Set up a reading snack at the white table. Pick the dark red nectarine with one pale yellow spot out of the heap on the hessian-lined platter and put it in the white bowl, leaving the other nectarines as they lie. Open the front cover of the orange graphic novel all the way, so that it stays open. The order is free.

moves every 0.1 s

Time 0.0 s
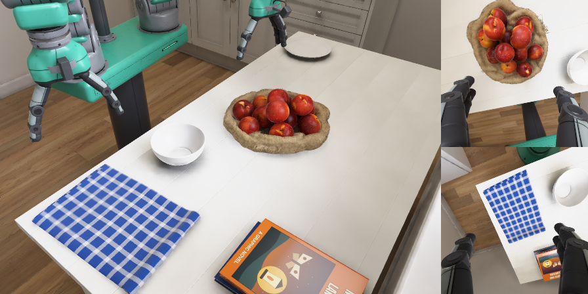C541 R434598379500600500581500559126t500425646i512574647m488574647e414509436 L528609478500600500419500441126t500575645i512426647m488426647e493519527

Lt500499500i500501500m500501500
L499501499500498500500t500494500i500506500m500506500
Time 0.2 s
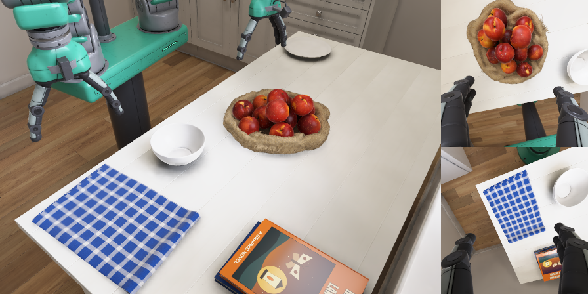C541 R434598379500600500581500559126t500425646i512574647m488574647e414509436 L528609478500600500419500441126t500574646i512427647m488427647e493519527

L497505499500494500500t500488500i500512500m500512500
L494509498500489500500t500489500i500512500m500512500
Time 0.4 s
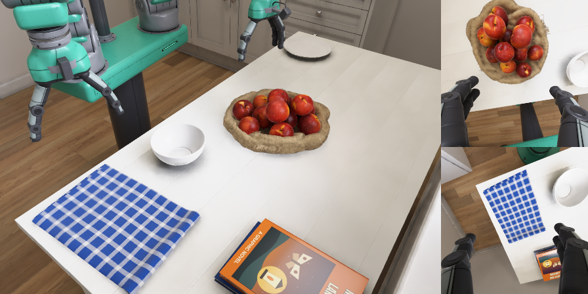C541 R434598379500600500581500559126t500425646i512574647m488574647e414509436 L527610478500600500423500437114t500566646i512435647m488435647e493520527

L492512498500486500500t500490500i500511500m500511500
L491515497500483500500t500493500i500504500m500504500
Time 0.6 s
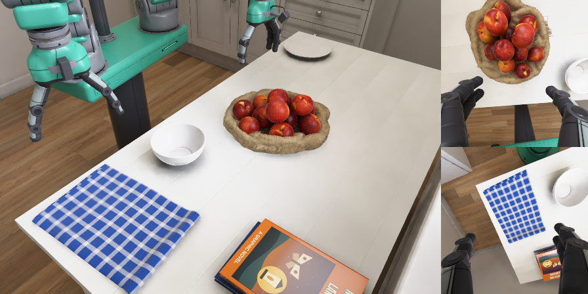C541 R434598379500600500581500559126t500425646i512574647m488574647e414509436 L525613477500600500430500429102t500561646i512441647m488441647e492520526

L490517497500482500500t500495500i500504500m500504500
L490520497500482500500t500502500
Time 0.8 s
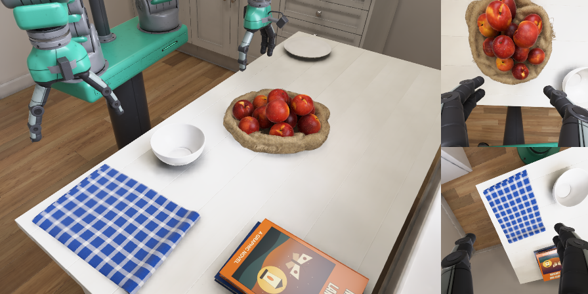C541 R434598379500600500581500559126t500425646i512574647m488574647e414509436 L523617476500600500440500420098t500558646i512443647m488443647e491522525

L490521497500482500500t500492502i500513501m500513501
L490525496499482500500t500499500i500502500m500502500
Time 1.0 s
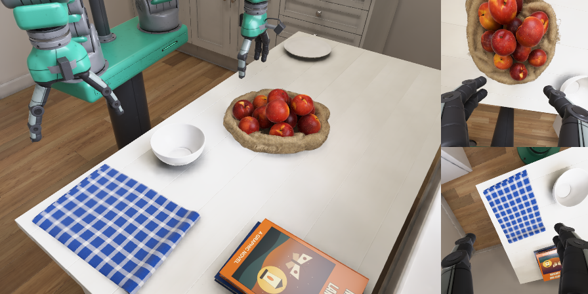C541 R434598379500600500581500559126t500425646i512574647m488574647e414509436 L521621476500600500451500413090t500556647i512448647m488448647e489523523

L490529496499482500500t500494500i500504500m500504500
L490535498500484500500t500501498i500496499m500496499
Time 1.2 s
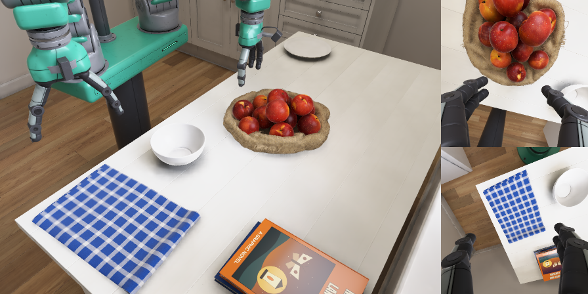C541 R434598379500600500581500559126t500425646i512574647m488574647e414509436 L519628475500600500463500407088t500554647i512448647m488448647e489526521

L493540497500487500500
L496537498500491500500
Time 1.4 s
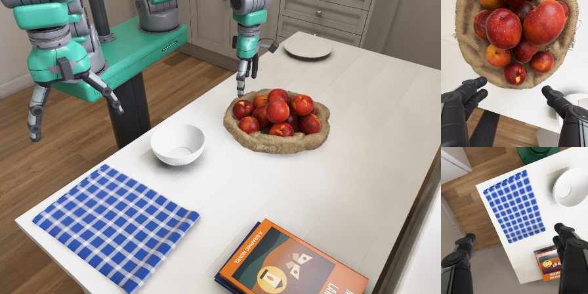C541 R434598379500600500581500559126t500425646i512574647m488574647e414509436 L518634475500600500469500405091t500555646i512447647m488447647e488530519

L498529499
L499517501t500501500
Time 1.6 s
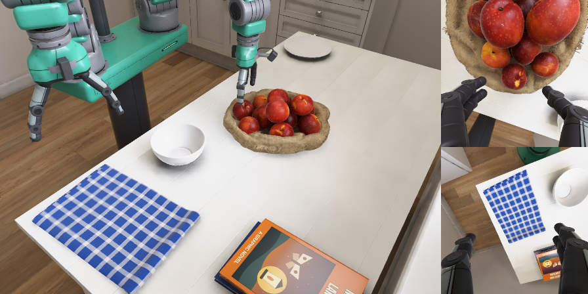C541 R434598379500600500581500559126t500425646i512574647m488574647e414509436 L517641474500600500473500404093t500556645i512446647m488446647e489534517

L499508501
hold
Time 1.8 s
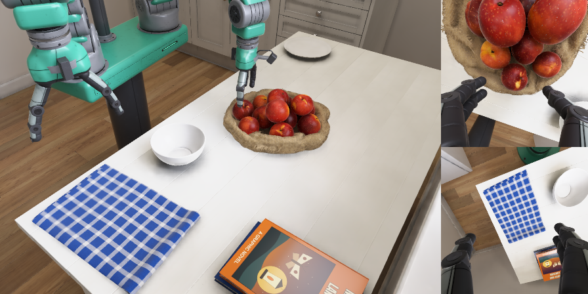C541 R434598379500600500581500559126t500425646i512574647m488574647e414509436 L517642474500600500473500404093t500556645i512446646m488446646e489535516

L500500500
Lt500498500i500501500m500501500
L500505500t500494500i500505500m500505500
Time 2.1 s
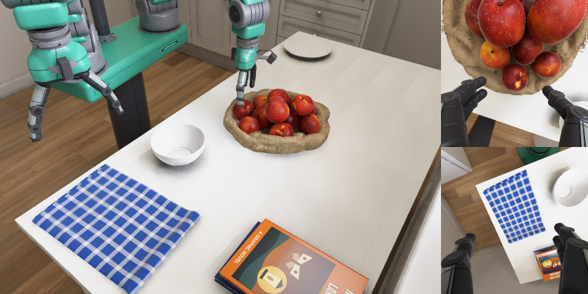C541 R434598379500600500581500559126t500425646i512574647m488574647e414509436 L517642474500600500472500404092t500555645i512446646m488446646e489535517

L500513500
L500520499i500505500m500505500
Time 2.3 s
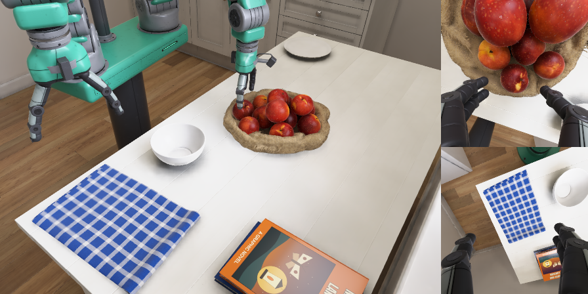C541 R434598379500600500581500559126t500425646i512574647m488574647e414509436 L517646475500600500472500404084t500551645i512450646m488450646e489536516

L501523499i500505500m500505500
L501522499t500499500i500505500m500505500
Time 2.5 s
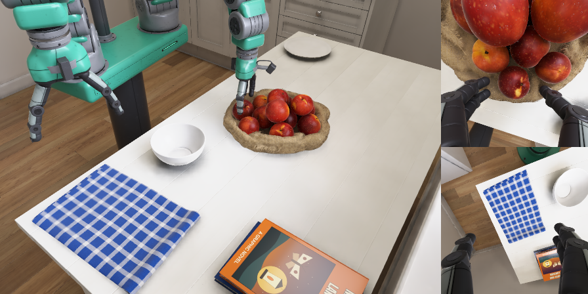C541 R434598379500600500581500559126t500425646i512574647m488574647e414509436 L517650474500600500472500404082t500551645i512451646m488451646e490539514

L500517500t500498500i500505500m500505500
L500513500t500496500i500505500m500505500
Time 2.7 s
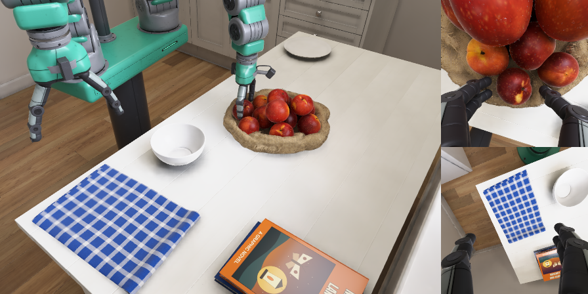C541 R434598379500600500581500559126t500425646i512574647m488574647e414509436 L517654474500600500472500404077t500550645i512455646m488455646e491542513

L500512500t500496500i500505500m500505500
L500509500t500496500i500505500m500505500
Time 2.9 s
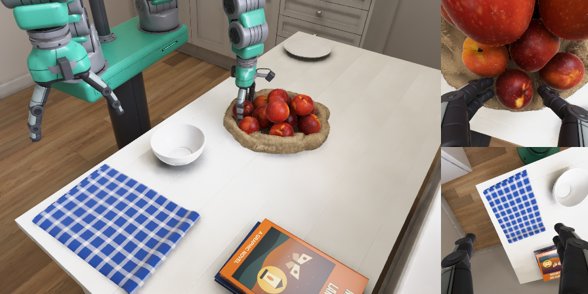C541 R434598379500600500581500559126t500425646i512574647m488574647e414509436 L517656474500600500472500404072t500547645i512458646m488458646e491543513

Lt500496500i500505500m500505500
Lt500496500i500505500m500505500
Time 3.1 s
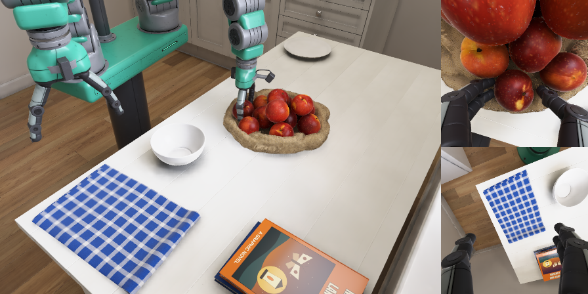C541 R434598379500600500581500559126t500425646i512574647m488574647e414509436 L517657474500600500472500404067t500545645i512461646m488461646e491544512

Lt500495500i500505500m500505500
Lt500495500i500505500m500505500
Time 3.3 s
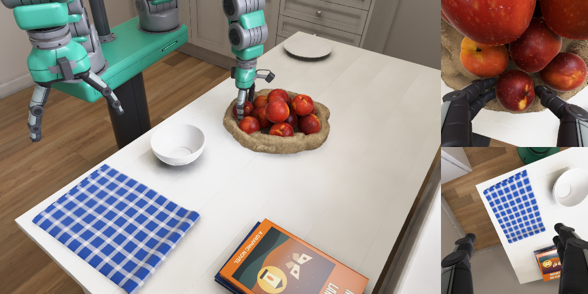C541 R434598379500600500581500559126t500425646i512574647m488574647e414509436 L517657474500600500472500404062t500542645i512463646m488463646e491544512

Lt500495500i500505500m500505500
Lt500498500i500501500m500502500
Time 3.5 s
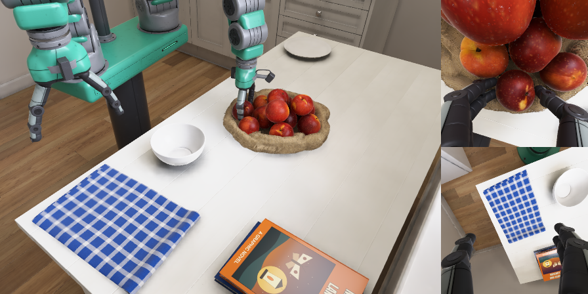C541 R434598379500600500581500559126t500425646i512574647m488574647e414509436 L517657474500600500472500404060t500541645i512464647m488464647e491544512

Lt500494500i500504500m500504500
Lt500490499i500507499m500507499
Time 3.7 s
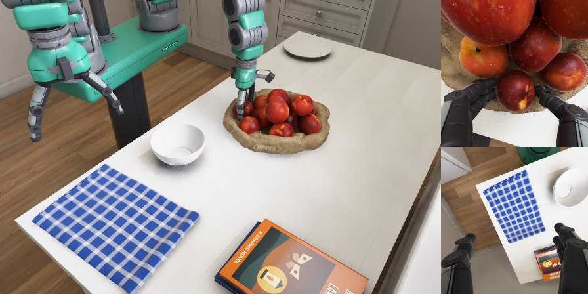C541 R434598379500600500581500559126t500425646i512574647m488574647e414509436 L517657474500600500472500404059t500541646i512464647m488464647e491544512

Lt500490499
Lt500490499i500508499m500508499
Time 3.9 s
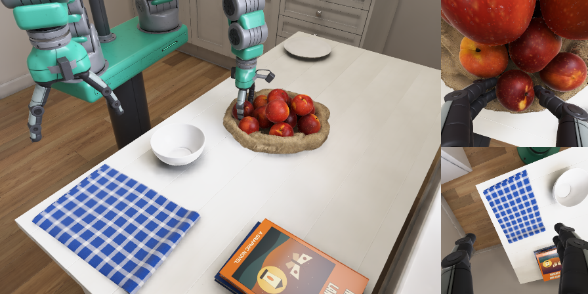C541 R434598379500600500581500559126t500425646i512574647m488574647e414509436 L517657474500600500472500404058t500540645i512465646m488465647e491544512

hold
L500493500
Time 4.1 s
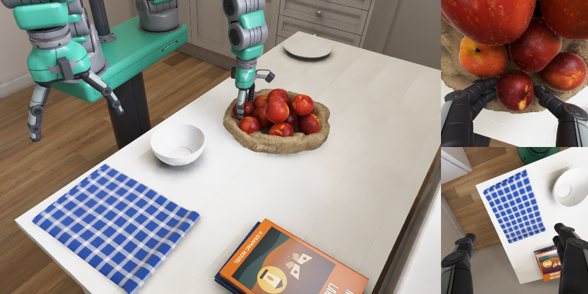C541 R434598379500600500581500559126t500425646i512574647m488574647e414509436 L517657474500600500472500404057t500539645i512465646m488465647e491544512

L500483500
L500469499
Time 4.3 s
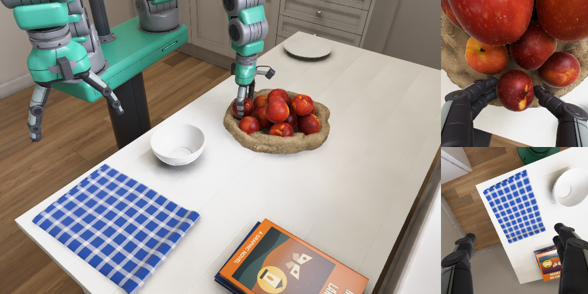C541 R434598379500600500581500559126t500425646i512574647m488574647e414509436 L517653474500600500472500404056t500539645i512466646m488466647e491542513

L499456498
L492451492
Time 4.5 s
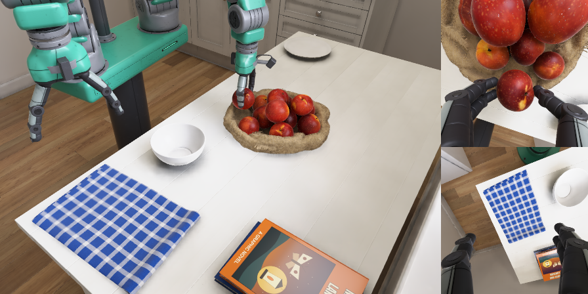C541 R434598379500600500581500559126t500425646i512574647m488574647e414509436 L517643474500600500472500404056t500539646i512466646m488466647e489537515

L481456483
L470470474
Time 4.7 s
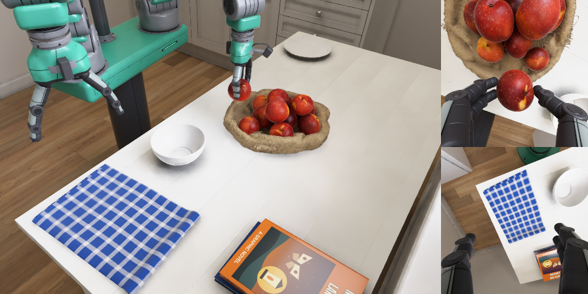C541 R434598379500600500581500559126t500425646i512574647m488574647e414509436 L512634470500600500472500404056t500539646i512466646m488466647e485532516

L464484467
L460495464
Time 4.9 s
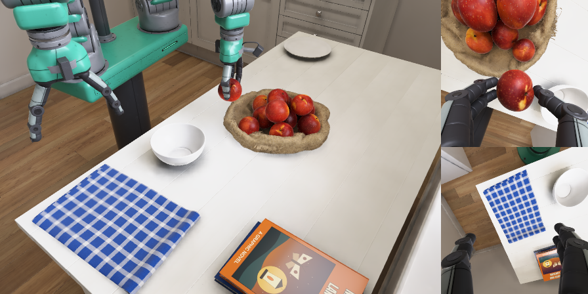C541 R434598379500600500581500559126t500425646i512574647m488574647e414509436 L506632464500600500472500404056t500539646i512466646m488466647e480531513

L458500464
L458499462
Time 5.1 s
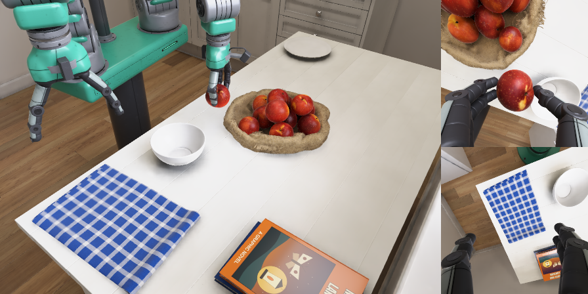C541 R434598379500600500581500559126t500425646i512574647m488574647e414509436 L496632455500600500472500404056t500539646i512466646m488466647e474533508

L458498462
L459500463
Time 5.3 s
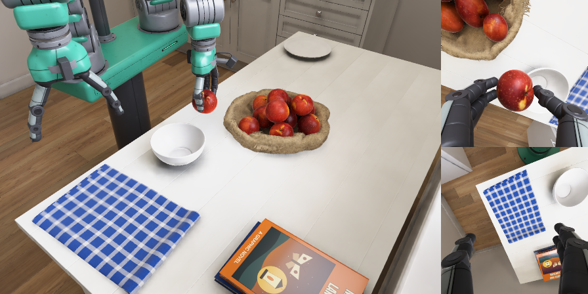C541 R434598379500600500581500559126t500425646i512574647m488574647e414509436 L489632449500600501472501404056t500539646i512466646m488466647e469536503

L459500462
L461505466
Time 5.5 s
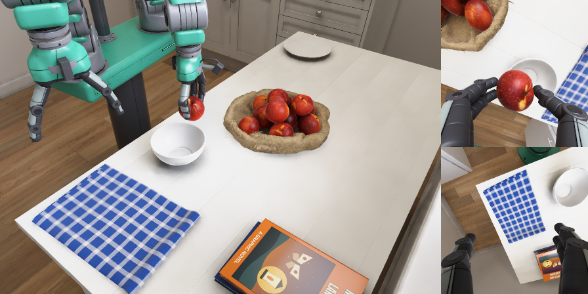C541 R434598379500600500581500559126t500425646i512574647m488574647e414509436 L478632439500600501472501404056t500539646i512466646m488466647e465539498

L466512470
L477519478
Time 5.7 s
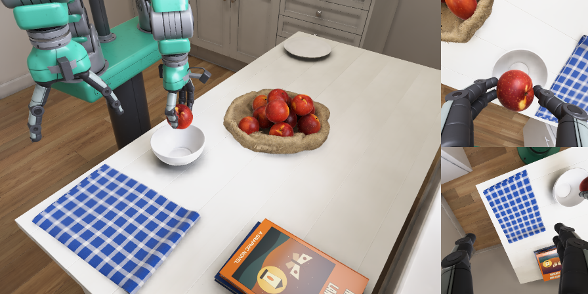C541 R434598379500600500581500559126t500425646i512574647m488574647e414509437 L472635433500600501472501404056t500539646i512466646m488466647e462544493

L488520490
L497515498
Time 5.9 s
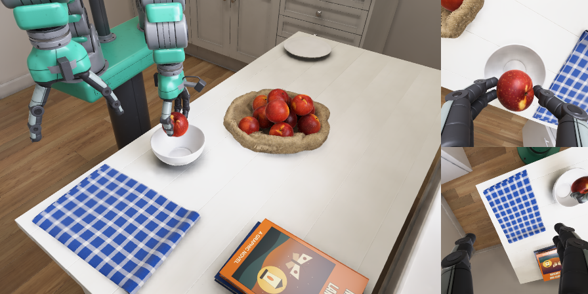C541 R434598379500600500581500559126t500425646i512574647m488574647e414509436 L470639432500600501472501404056t500539646i512466646m488466647e461548491

L499508500
hold
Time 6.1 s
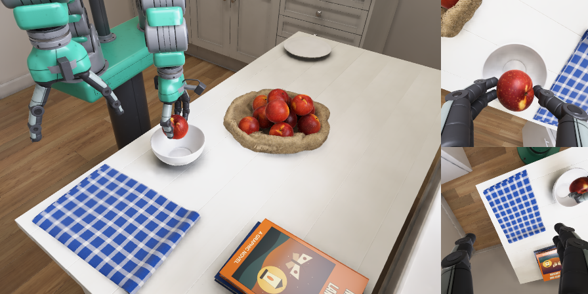C541 R434598379500600500581500559126t500425646i512574647m488574647e414509436 L470640432500600500472500404056t500539646i512466646m488466647e461549491

L500500500
hold
L501505500
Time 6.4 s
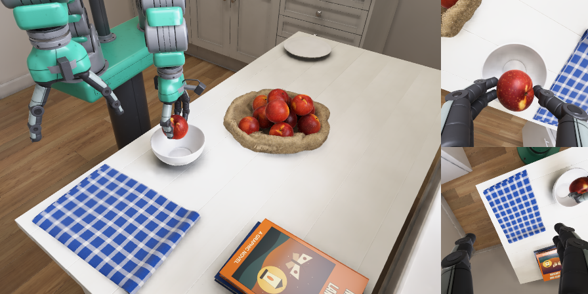C541 R434598379500600500581500559126t500425646i512574647m488574647e414509436 L470640432500600500472500404056t500539646i512466646m488466647e461549491

L500515500
L500525500
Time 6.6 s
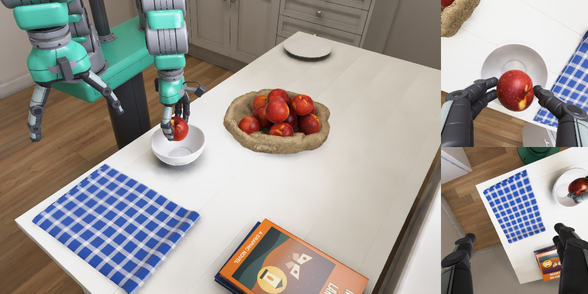C541 R434598379500600500581500559126t500425646i512574647m488574647e414509436 L470642432500600500472500404056t500539646i512466646m488466647e461550490

L500531500
L500528500
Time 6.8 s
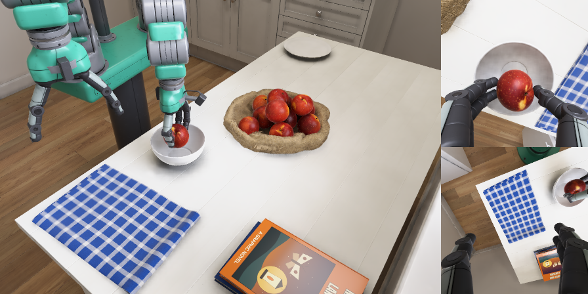C541 R434598379500600500581500559126t500425646i512574647m488574647e414509436 L470649432500600501472500404056t500539646i512466646m488466647e461554489

L500521500
L500514499
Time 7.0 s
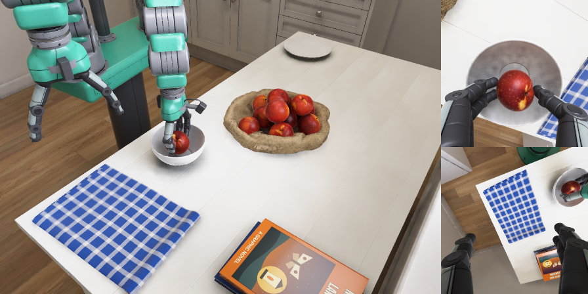C541 R434598379500600500581500559126t500425646i512574647m488574647e414509436 L470654432500600500472500404056t500539646i512466646m488466647e461557488

L500511500
L500507500
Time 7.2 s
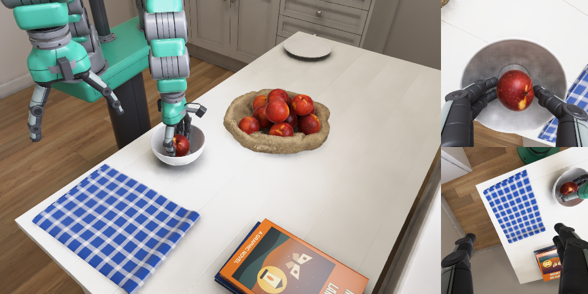C541 R434598379500600500581500559126t500425646i512574647m488574647e414509436 L470656432500600500472500404056t500539646i512466646m488466647e461558487

hold
hold
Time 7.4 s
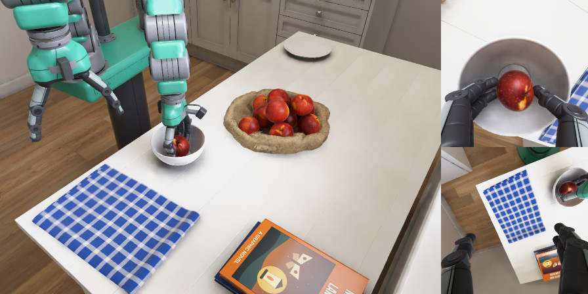C541 R434598379500600500581500559126t500425646i512574647m488574647e414509436 L470658432500600500472500404056t500539646i512466646m488466647e461559487

R509505494501503497500t500503500i500497500m500497500 L500501500t500494499i500505499m500505499
R519511487501506495500t500509500i500491500m500491500 Lt500498500i500501500m500501500
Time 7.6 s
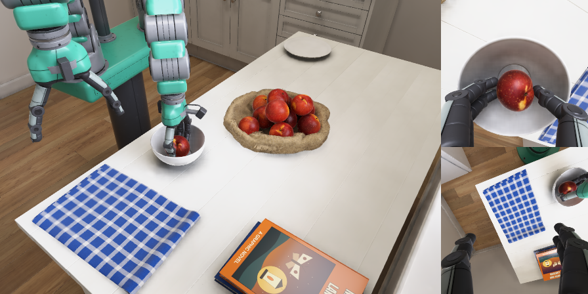C541 R435598379501600501582499558126t500426646i512573647m488573647e414510435 L470658432500600500472500404056t500539645i512466646m488466647e461559487

R528517480502508492500t500512500i500488500m500488500 L500499500t500501500i500499500m500499500
R533520476502510490500t500510500i500489500m500489500 L500497500t500501500i500498500m500498500
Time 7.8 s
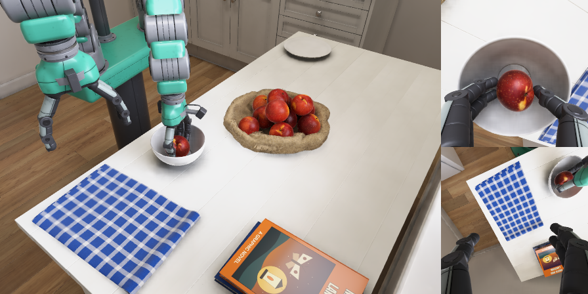C541 R439601376504600501584496554119t500431646i512567647m488567647e415513430 L470658432500600500472500404057t500540646i512465646m488465647e461558487

R536521475502511489500t500508499i500490499m500490499 L500487500t500502500i500498500m500498500
R536522475502511490500t500506500i500489500m500489500 L500476500t500502500i500497500m500498500
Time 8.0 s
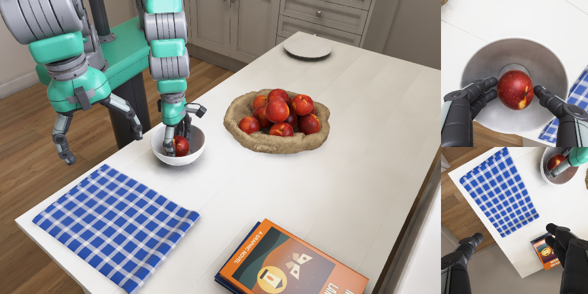C541 R446605371512599503587488548105t500438646i512560647m488560647e416518424 L470657432500600500472500404060t500541646i512464646m488464647e461557488

R536521475502511489500t500506500i500489500m500489500 L500462500t500506500i500493500m500493500
R537523475502511489500t500506500i500488500m500488500 L501453500t500509500i500489500m500489500
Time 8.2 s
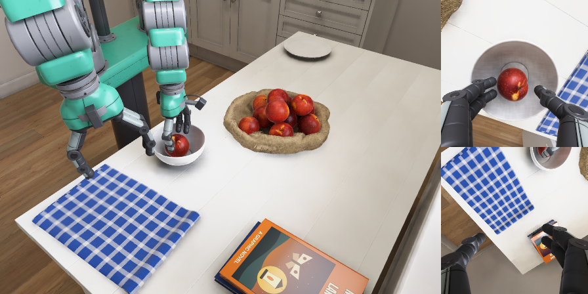C541 R456610364521598504590479539092t500443646i512552647m488552647e417524418 L470649432500600500472500404064t500543646i512461647m488462647e461553489

R537522476502511489500t500507500i500489500m500489500 L503448503t500506500
R537521475502511489500t500508500i500489500m500489500 L505449510
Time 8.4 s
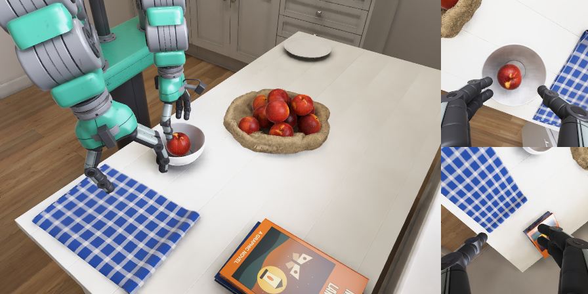C541 R463615359528596504591472531081t500447646i512545647m488545647e419530412 L471638432500600499472499404077t500548646i512454647m488455647e461547492

R537522475502511489500t500509500i500488500m500488500 L511456522
R536522475502511489500t500509500i500495500m500495500 L517465534
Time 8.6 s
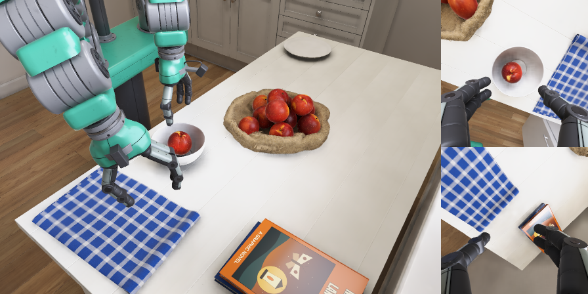C541 R471619354535594504591465524070t500452646i512538647m488538647e421537407 L472628436500600499472499404079t500549646i512453646m488453647e461539496

R537522474501511489500t500509500i500495500m500495500 L523479544
R537521475501511489500t500509500i500496500m500496500 L524489548
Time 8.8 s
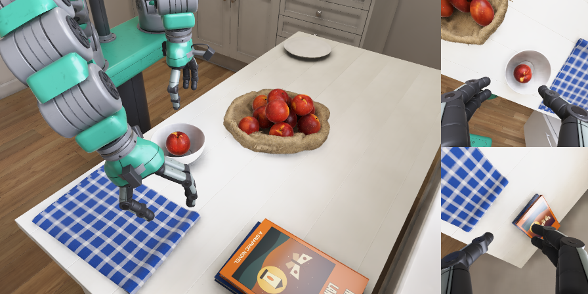C541 R479623349542591502589458516062t500457646i512536647m488536647e424544403 L477623445500600499472499404079t500549646i512453646m488453647e461532503

R537523475502511489500i500499500m500499500 L526497550
R537521475502512488500t500507499i500492499m500492499 L526498551
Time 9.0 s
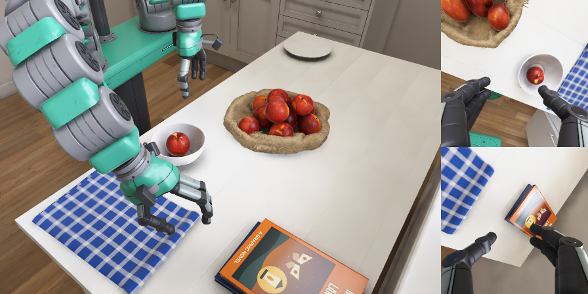C541 R486628344548587500587452509054t500462646i512533647m488533647e427552399 L482622455500600499472499404079t500549646i512452646m488453647e462526510

R536524476502511489500t500502500i500499500m500499500 L527499550
R534522477501511490500t500505499i500497499m500497499 L526498551
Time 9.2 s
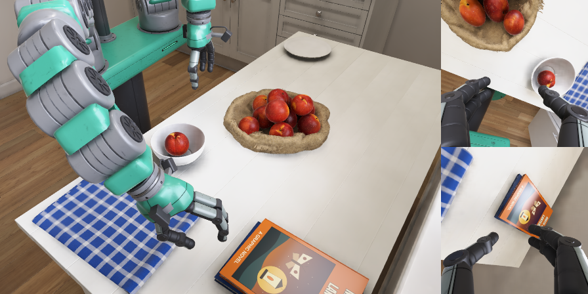C541 R492632340553585499585447502049t500465645i512531647m488531647e430561396 L486621463500600499472499404079t500549646i512452646m488453647e464522517

R530526480500509492500t500502500i500502500m500502500 L526498550e515483533
R525527483500507493500 L526498551
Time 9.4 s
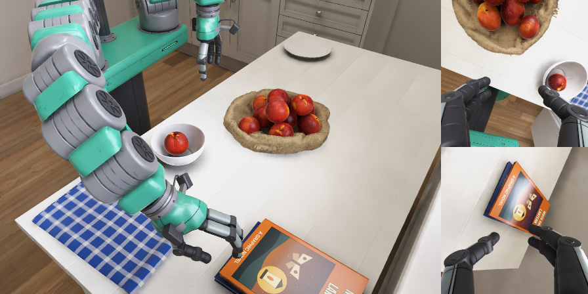C541 R500638334559581496580441495047t500467645i512530646m488530646e433569394 L493621475500600499473499404079t500549646i512452646m488453647e467518524

R519531487500504495500 L526500551
R514531492500503497500 L527498550
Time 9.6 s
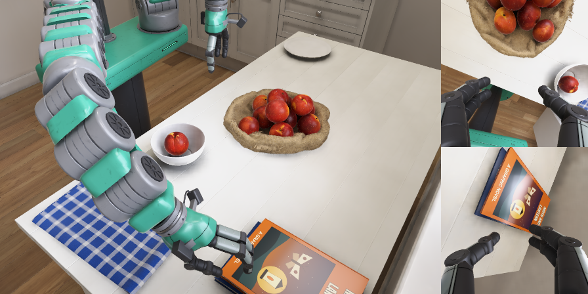C541 R504644331562579494578438492048t500467645i512532646m488532646e435577392 L498620486500600499472499404079t500549646i512452646m488453647e470515531

R509527495e503521495 L525499548
R505521496 L523498545
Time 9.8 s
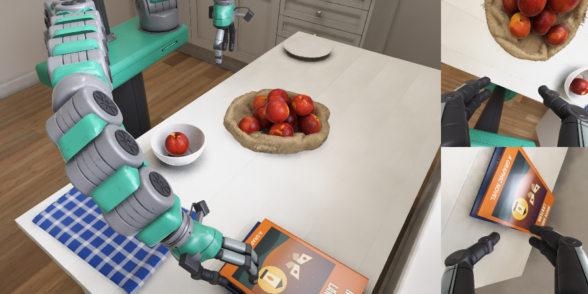C541 R506650330562578494578438491048t500467645i512532646m488532646e436582391 L503620496500600499472499404079t500549646i512452646m488453647e473513538

R502512497 L518499535
L512500524
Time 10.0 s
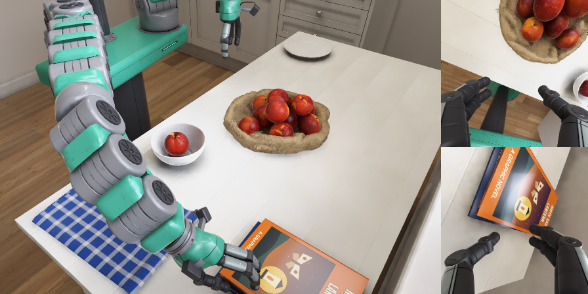C541 R507653330562578493577437491048t500467645i512532646m488532646e436585390 L507620504500600499472499404079t500549646i512452646m488453647e476512544

L507500512
R501500500
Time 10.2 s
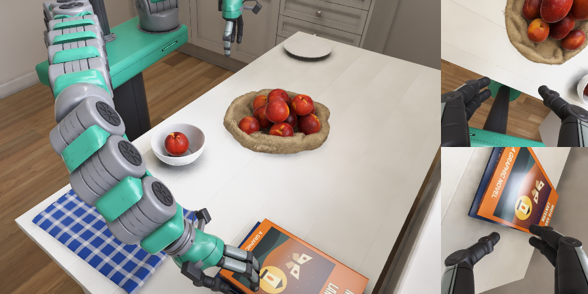C541 R507653330562578493577437491048t500467645i512532646m488532646e436585390 L508620507500600500472500404079t500549646i512452646m488453647e477511546

R501500500
hold
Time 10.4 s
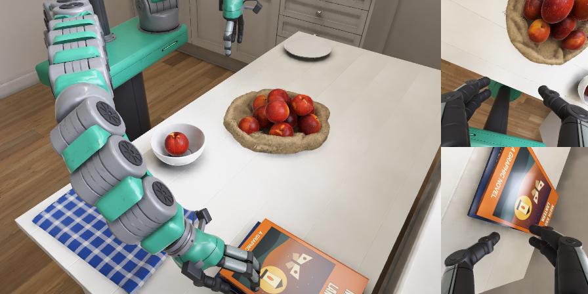C541 R507653330562578493577437491048t500467645i512532646m488532646e436585390 L509620507500600500472500404079t500549646i512452646m488453647e477511546

R500501501
R502506502
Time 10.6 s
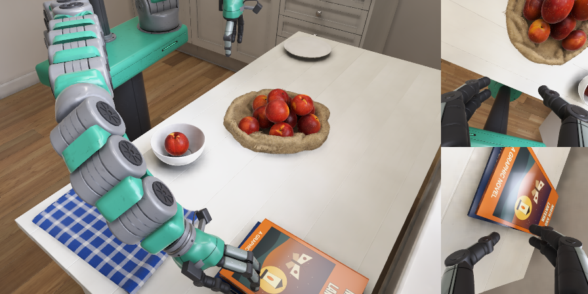C541 R507653330562578493577437491048t500467645i512532646m488532646e436585390 L509620507500600500472500404079t500549646i512452646m488453647e477511546

R505511505500499500500
R505511508
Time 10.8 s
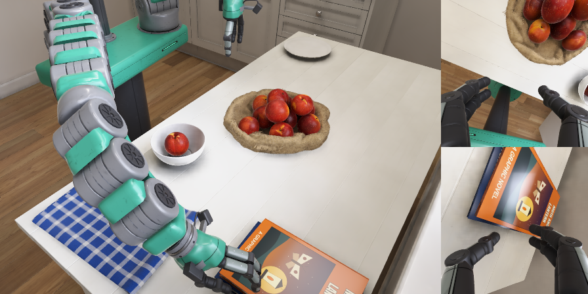C541 R508655330562578493577437491048t500467645i512532646m488532646e437586390 L509620507500600500472500404079t500549646i512452646m488453647e477511546

R503508512
R501504515
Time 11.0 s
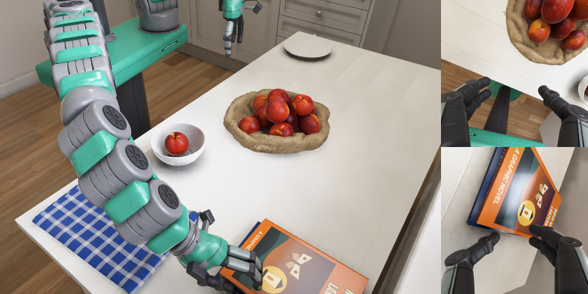C541 R508657333563578494577437492048t500467645i512532646m488532646e437584391 L509620507500600500472500404079t500549646i512452646m488453647e477511546

R500501515
R499500516500500500500
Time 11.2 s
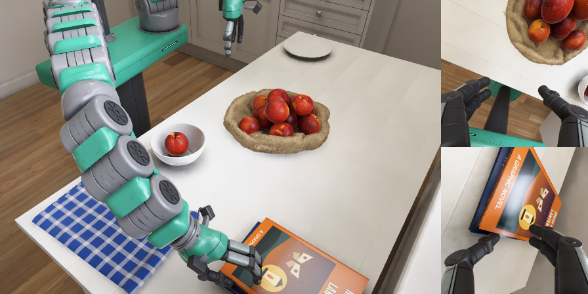C541 R509657335563578493577437492048t500467645i512532646m488532646e437581393 L509620507500600500472500404079t500549646i512452646m488453647e477511545

R499500516
R498498514
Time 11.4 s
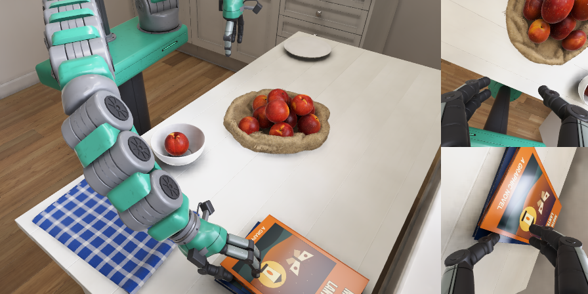C541 R508658339563577493577437492048t500467645i512532646m488532646e437577395 L509620507500600500472500404079t500549646i512452646m488453647e477511545

R497496513
R494493511500501500500
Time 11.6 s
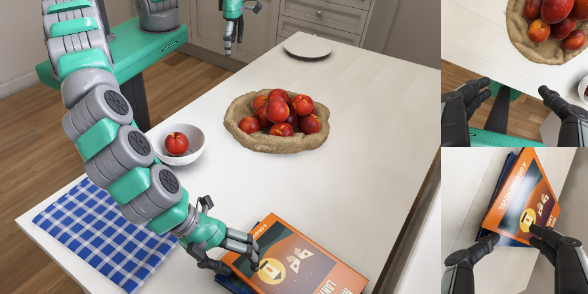C541 R508657342563577493577437492048t500467645i512532646m488532646e437574396 L509620507500600500472500404079t500549646i512452646m488453647e477511546

R492489511500502500500
R492490517500505500500
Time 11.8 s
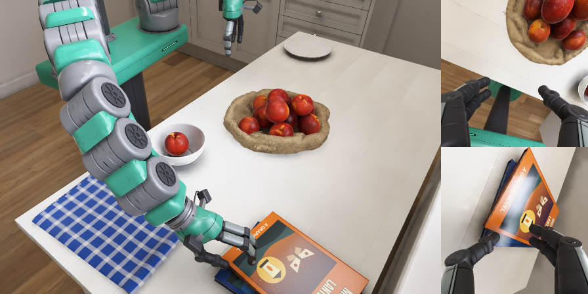C541 R506654344563577492577436491048t500467645i512532646m488532646e435570398 L509620507500600500472500404079t500549646i512452646m488453647e477511546

R492497526501507501500
R493498526500507501500
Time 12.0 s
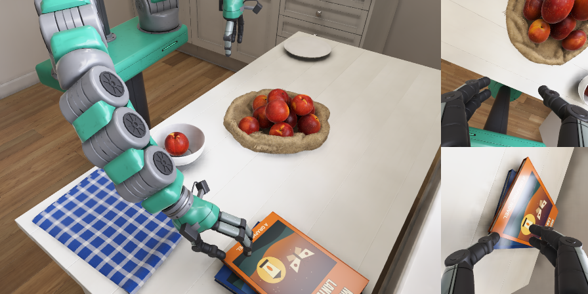C541 R504654349562577489576437487048t500467645i512532646m488532646e434565402 L509620507500600500472500404079t500549646i512452646m488453647e477511546

R495499521500505500500
R497500513501503500500
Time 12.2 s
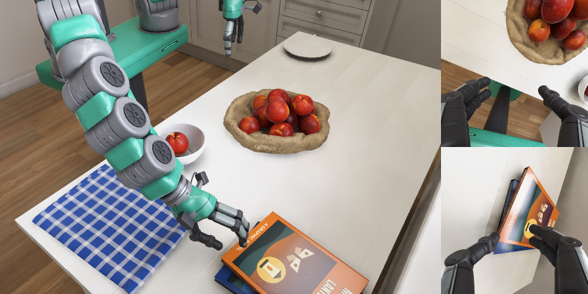C541 R503654354562577486575436484048t500467645i512532646m488532646e433561406 L509620507500600500472500404079t500549646i512452646m488453647e477511546

hold
hold
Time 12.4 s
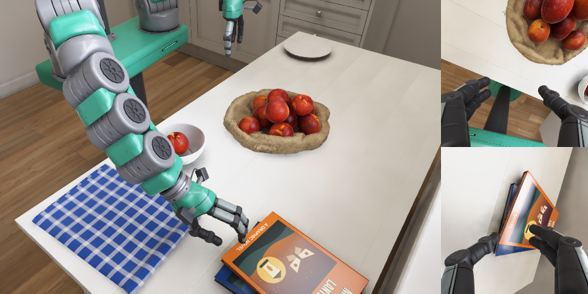C541 R503653355562577486575436483048t500467645i512532646m488532646e433560406 L509620507500600500472500404079t500549646i512452646m488453647e477511545

hold
hold
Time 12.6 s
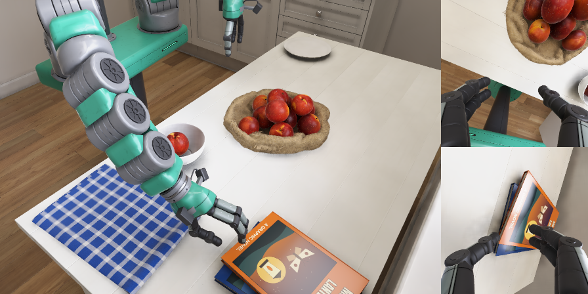C541 R503653355562577486575437483048t500467645i512532646m488532646e433560406 L509620507500600500472500404079t500549646i512452646m488453647e477511546

R501506498
R503512496500501501500
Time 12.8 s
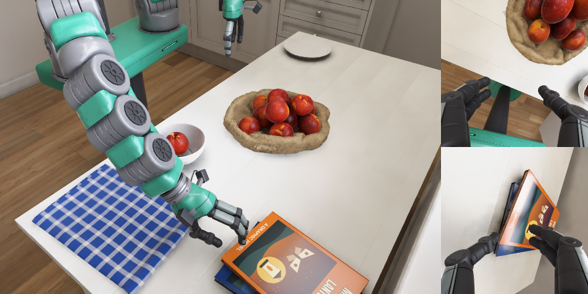C541 R503655354562578486576437483048t500467645i512532646m488532646e433561406 L509620507500600500472500404079t500549646i512452646m488453647e477511546

R504515496
R505511496
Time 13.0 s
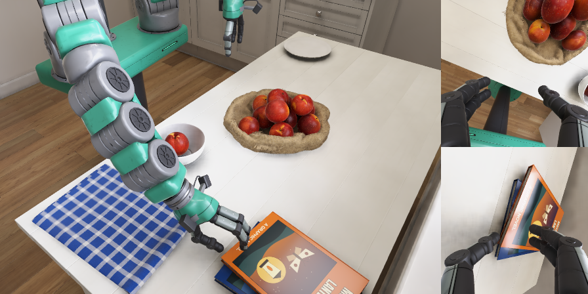C541 R504658354561578486576437482048t500467645i512532646m488532646e435564405 L509620507500600500472500404079t500549646i512452646m488453647e477511546

R504506495
R504502495
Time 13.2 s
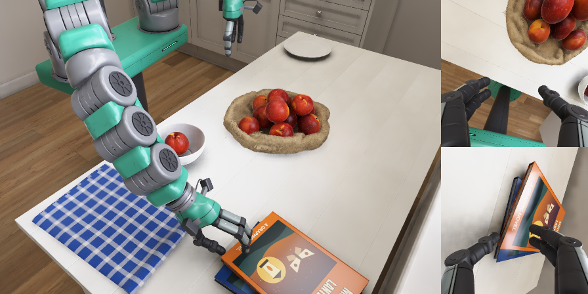C541 R505659352561578486576437482048t500467645i512532646m488532646e436565405 L509620507500600500472500404079t500549646i512452646m488453647e477511546

R504500496
R503500497
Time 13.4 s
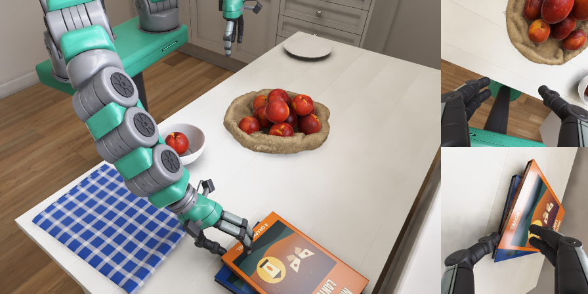C541 R506659352561578486576437482048t500467645i512532646m488532646e436566404 L509620507500600500472500404079t500549646i512452646m488453647e477511546

R502499497
R501498498
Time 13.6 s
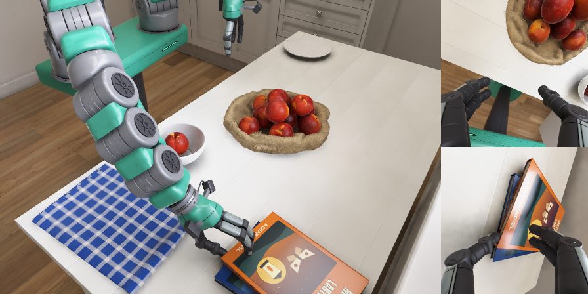C541 R506659351561578486576437482048t500466645i512532646m488532646e437566404 L509620507500600500472500404079t500549646i512452646m488453647e477511546

R501496499
R501494500
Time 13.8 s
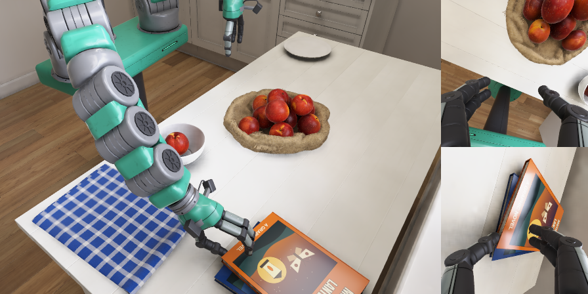C541 R506658351561578485576437482048t500466645i512532646m488532646e437566404 L509620507500600500472500404079t500549646i512452646m488453647e477511546

R503491501
R506490503
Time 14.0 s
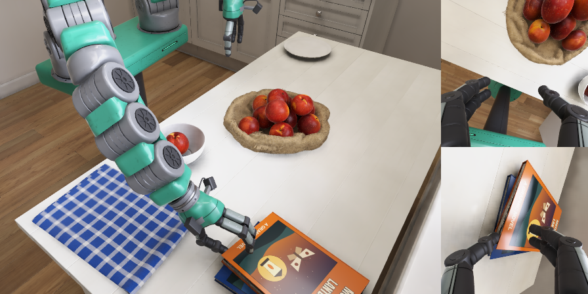C541 R507656351561578485576437482049t500466645i512532646m488532646e437565405 L509620507500600500472500404079t500549646i512452646m488453647e477511546

R510489505t500501500
R512489506
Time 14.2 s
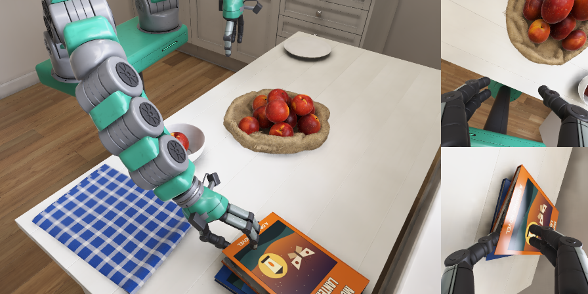C541 R509654352561578485576437482048t500466645i512532646m488532646e438563406 L509620507500600500472500404079t500549646i512452646m488453647e477511546

R514487505
R515487504
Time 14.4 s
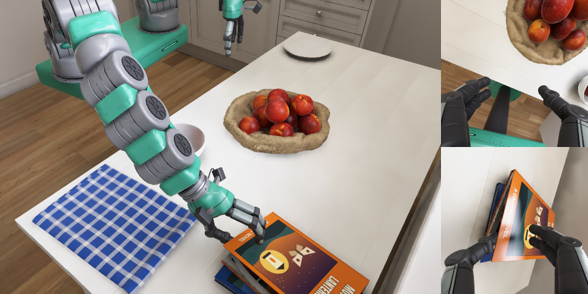C541 R511652353561578485576437482048t500467645i512532646m488532646e440562407 L509620507500600500472500404079t500549646i512452646m488453647e477511546

R511492503
Rt500501500
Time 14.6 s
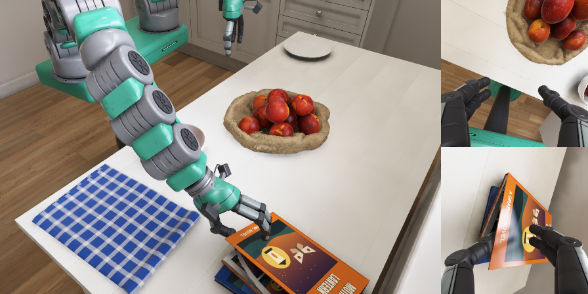C541 R514650354561578485576437482048t500467645i512532646m488532646e442561408 L509620507500600500472500404079t500549646i512452646m488453647e477511546

R500500500
hold
R500499500499499500500
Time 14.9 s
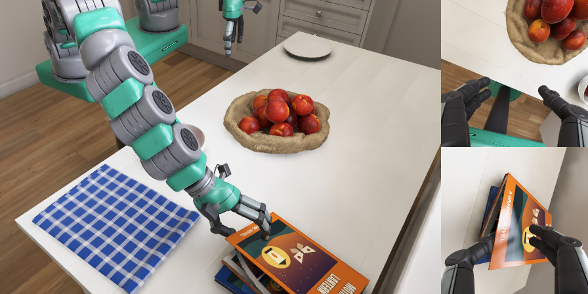C541 R514650354561578485576437482048t500467645i512532646m488532646e441561408 L509620507500600500472500404079t500549646i512452646m488453647e477511546

R502495502496497502500
R504490505493494504500
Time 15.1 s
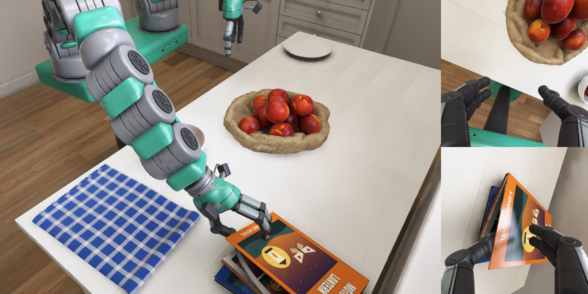C541 R514649354561578485577438485048t500467645i512532646m488532646e442560408 L509620507500600500472500404079t500549646i512452646m488453647e477511546

R507485508490491505500
R509483510488488506500
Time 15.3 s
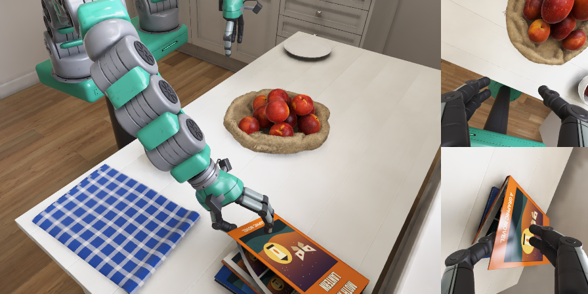C541 R515646356559579483579440493048t500467645i512532646m488532646e443557411 L509620507500600500472500404079t500549646i512452646m488453647e477511545

R511483512487487507500
R511484512486487507500
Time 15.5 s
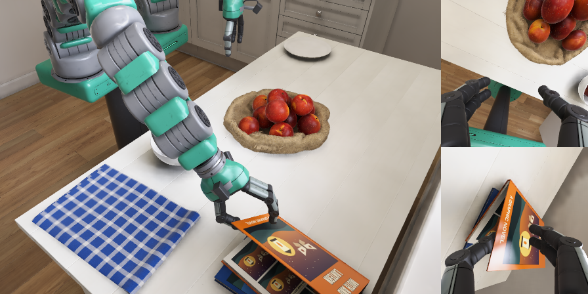C541 R517643358557580481582444507048t500467645i512532646m488532646e446553414 L509620507500600500472500404079t500549646i512452646m488453647e477511545

R512486513486488507500
R513486514486488507500
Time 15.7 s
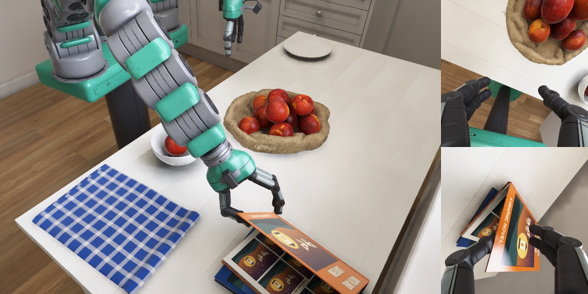C541 R520640361554581478584449519048t500467645i512532646m488532646e448550419 L509620507500600500472500404079t500549646i512452646m488453647e477511545

R513488515486487507500
R514490516486487507500
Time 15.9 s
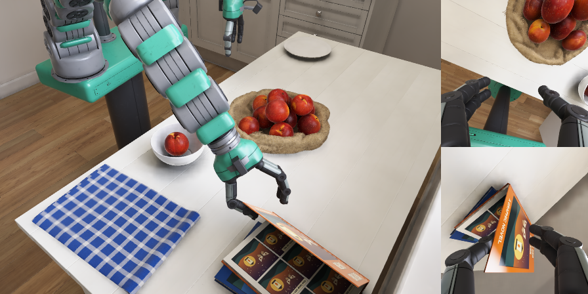C541 R522637364553581475584456532048t500467645i512532646m488532646e451547423 L509620507500600500472500404079t500549646i512452646m488453647e477511545

R514493516486488507500
R515494517487487508500
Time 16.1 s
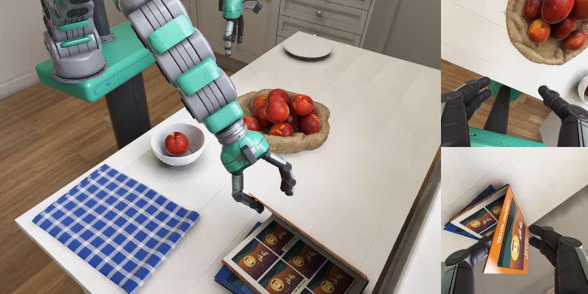C541 R524636366551581472583462541048t500467645i512532646m488532646e455545428 L509620507500600500472500404079t500549646i512452646m488453647e477511545

R515495517487487508500
R517496517487487509500t500499500
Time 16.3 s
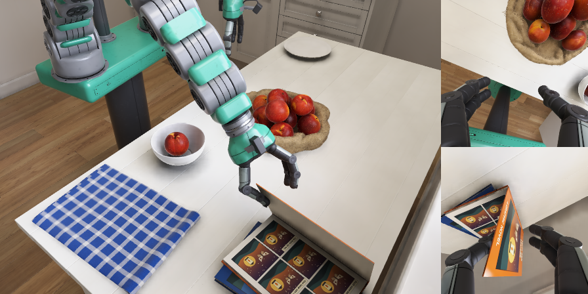C541 R528634370549581468579473554048t500467645i512532646m488532646e458544432 L509620507500600500472500404079t500549646i512452646m488453647e477511545

R517498518487488509500
R518500518488488510500
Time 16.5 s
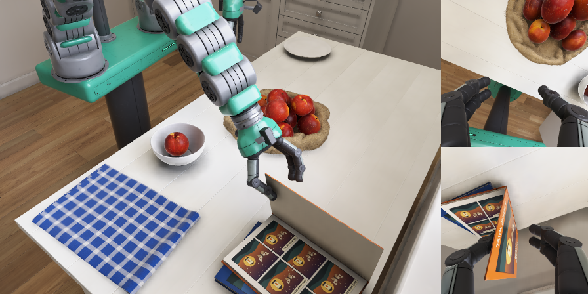C541 R532634374547581465576484563048t500467645i512532646m488532646e462544438 L509620507500600500472500404079t500549646i512452646m488453647e477511545

R518503518489488511500
R518505518490488512500
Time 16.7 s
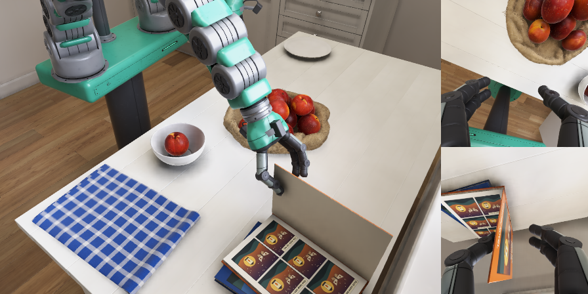C541 R535634377543582462571495571049t500466645i512532646m488532646e467545442 L509620507500600500472500404079t500549646i512452646m488453647e477511545

R517508517491489513500
R518510517491489514500
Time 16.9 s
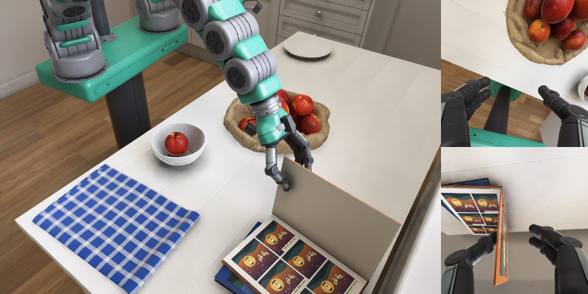C541 R538635380540583461566503575049t500466645i512532646m488532646e471548447 L509620507500600500472500404079t500549646i512452646m488453647e477511545

R518512517492490515500
R517515516493490516500
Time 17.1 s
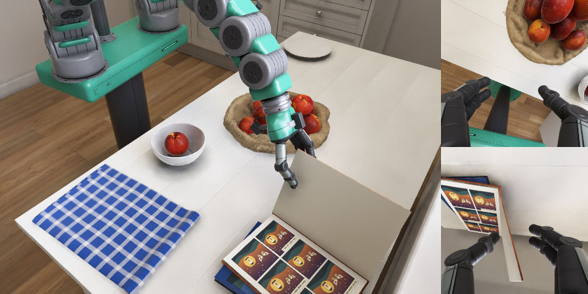C541 R542638384533584458558518580049t500466645i512532646m488532646e475552450 L509620507500600500472500404079t500549646i512452646m488453647e477511545

R516517515493491517500
R514519513494491517500
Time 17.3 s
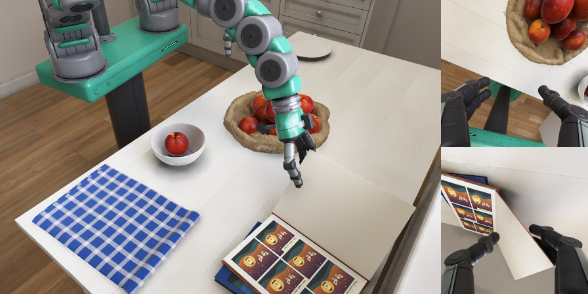C541 R546641387526586455549528582049t500466645i512532646m488532646e479557451 L509620507500600500472500404079t500549646i512452646m488453647e477511545

R513520511494492517500
R512521509494492518500
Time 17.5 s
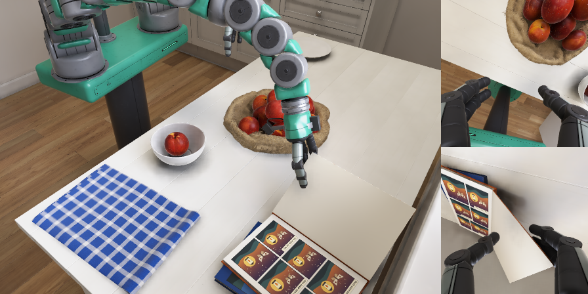C541 R548646390518586453540537584049t500466645i512532646m488532646e483564451 L508620507500600500472500404079t500549646i512452646m488453647e477511545

R511522508494493518500
R509523506494493517500
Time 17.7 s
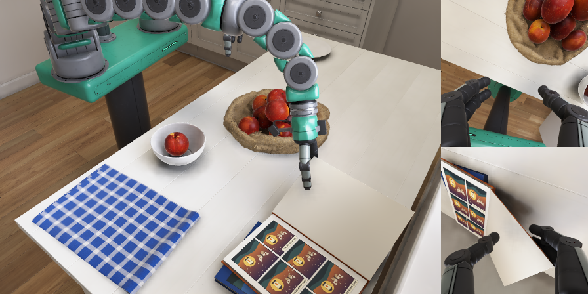C541 R550650391509586450530545584049t500466645i512532646m488532646e488573450 L509620507500600500472500404079t500549646i512452646m488453647e477511546

R507524505494493517500
R505524504494492517500
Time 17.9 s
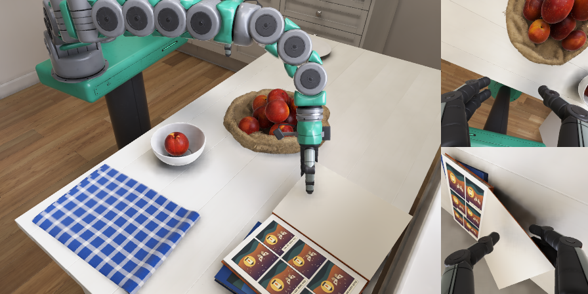C541 R552655392502585447520552583049t500466645i512532646m488533646e493581452 L509620507500600500472500404079t500549646i512452646m488453647e477511546

R501518506495494512500
R494512509496496508500
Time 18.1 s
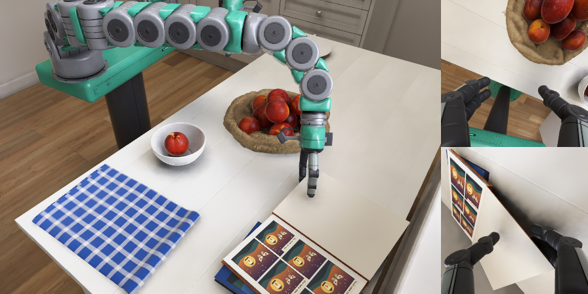C541 R552659393496583444511556582049t500466645i512532646m488533646e497586454 L508620507500600500472500404079t500549646i512452646m488453647e477511545

R489506512
R487499514 L500500500
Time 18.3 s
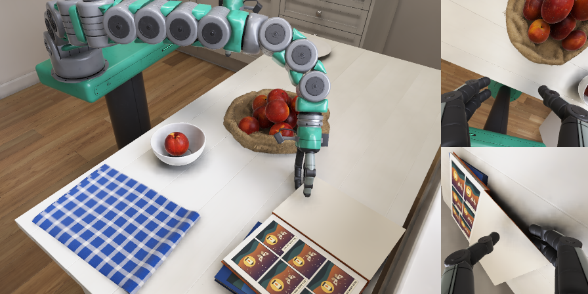C541 R550661396495582442507558581049t500466645i512532646m488532646e497585456 L509620507500600500472500404079t500549646i512452646m488453647e477511546

R488482512e490476509
R491468510
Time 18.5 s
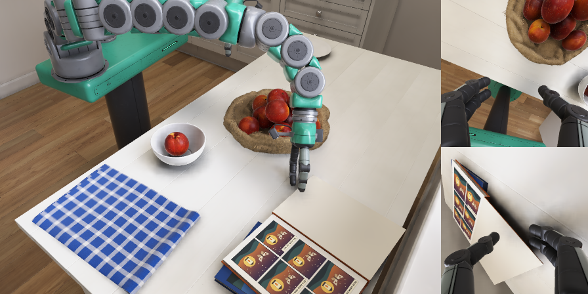C541 R547658399495581442507558581049t500466645i512532646m488532646e494580459 L509620507500600500472500404079t500549646i512452646m488453647e477511545

R494454506
R494452506
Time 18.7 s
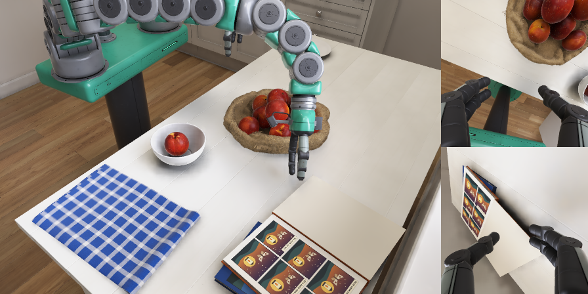C541 R546652400495581442507558581049t500466645i512532646m488532646e493573461 L509620507500600500472500404079t500549646i512452646m488453647e477511545

R495460505
R496472504
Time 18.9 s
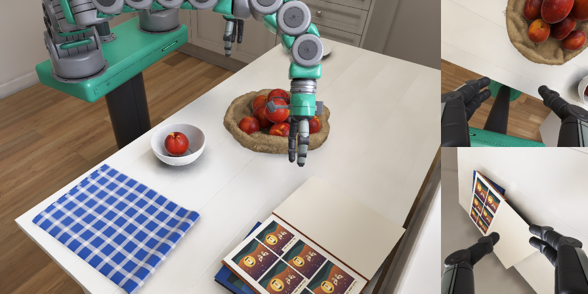C541 R545641401495581442508558581049t500466645i512532646m488532646e491566463 L508620507500600500472500404079t500549646i512452646m488453647e477511545

R498487502
hold
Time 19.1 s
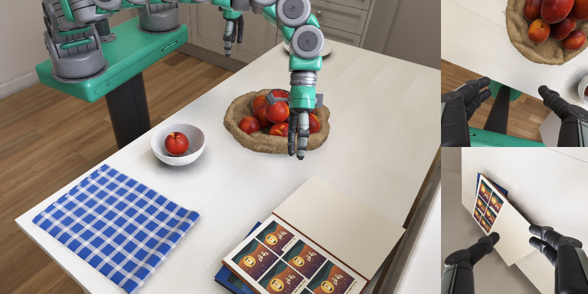C541 R544637401495582442507558581049t500466645i512532646m488532646e490563464 L508620507500600500472500404079t500549646i512452646m488453647e477511545

hold
hold
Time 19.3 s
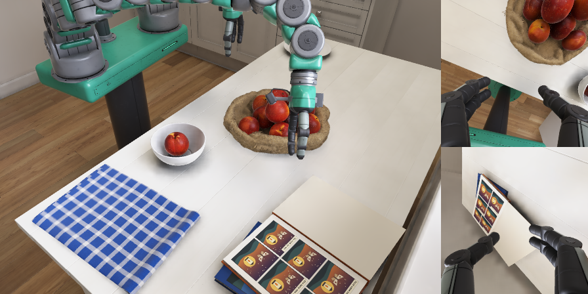C541 R544637401495582443507558581049t500466645i512532646m488532646e491564464 L508620507500600500472500404079t500549646i512452646m488453647e477511545

hold
hold
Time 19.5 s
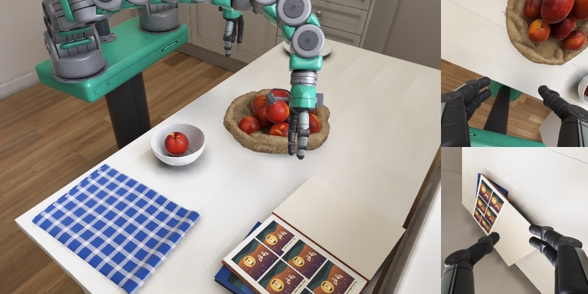C541 R544637401495582443507558581049t500466645i512532646m488532646e491564464 L508620507500600500472500404079t500549646i512452646m488453647e477511545

hold
hold
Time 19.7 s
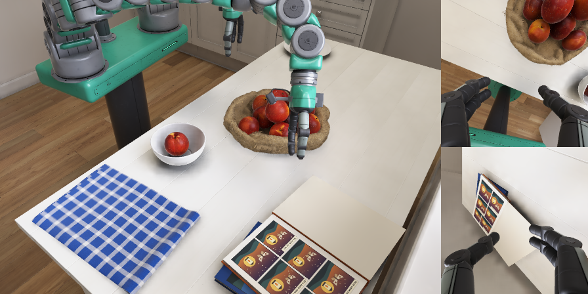C541 R544637401495582442507558581049t500466645i512532646m488532646e491564464 L508620507500600500472500404079t500549646i512452646m488453647e477511545

hold
hold
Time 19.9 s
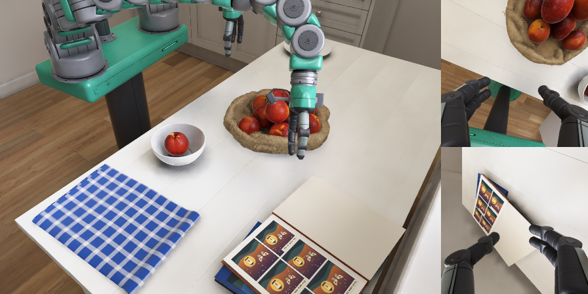C541 R544637401495582442507558581049t500466645i512532646m488532646e491564464 L508620507500600500472500404079t500549646i512452646m488453647e477511545

done
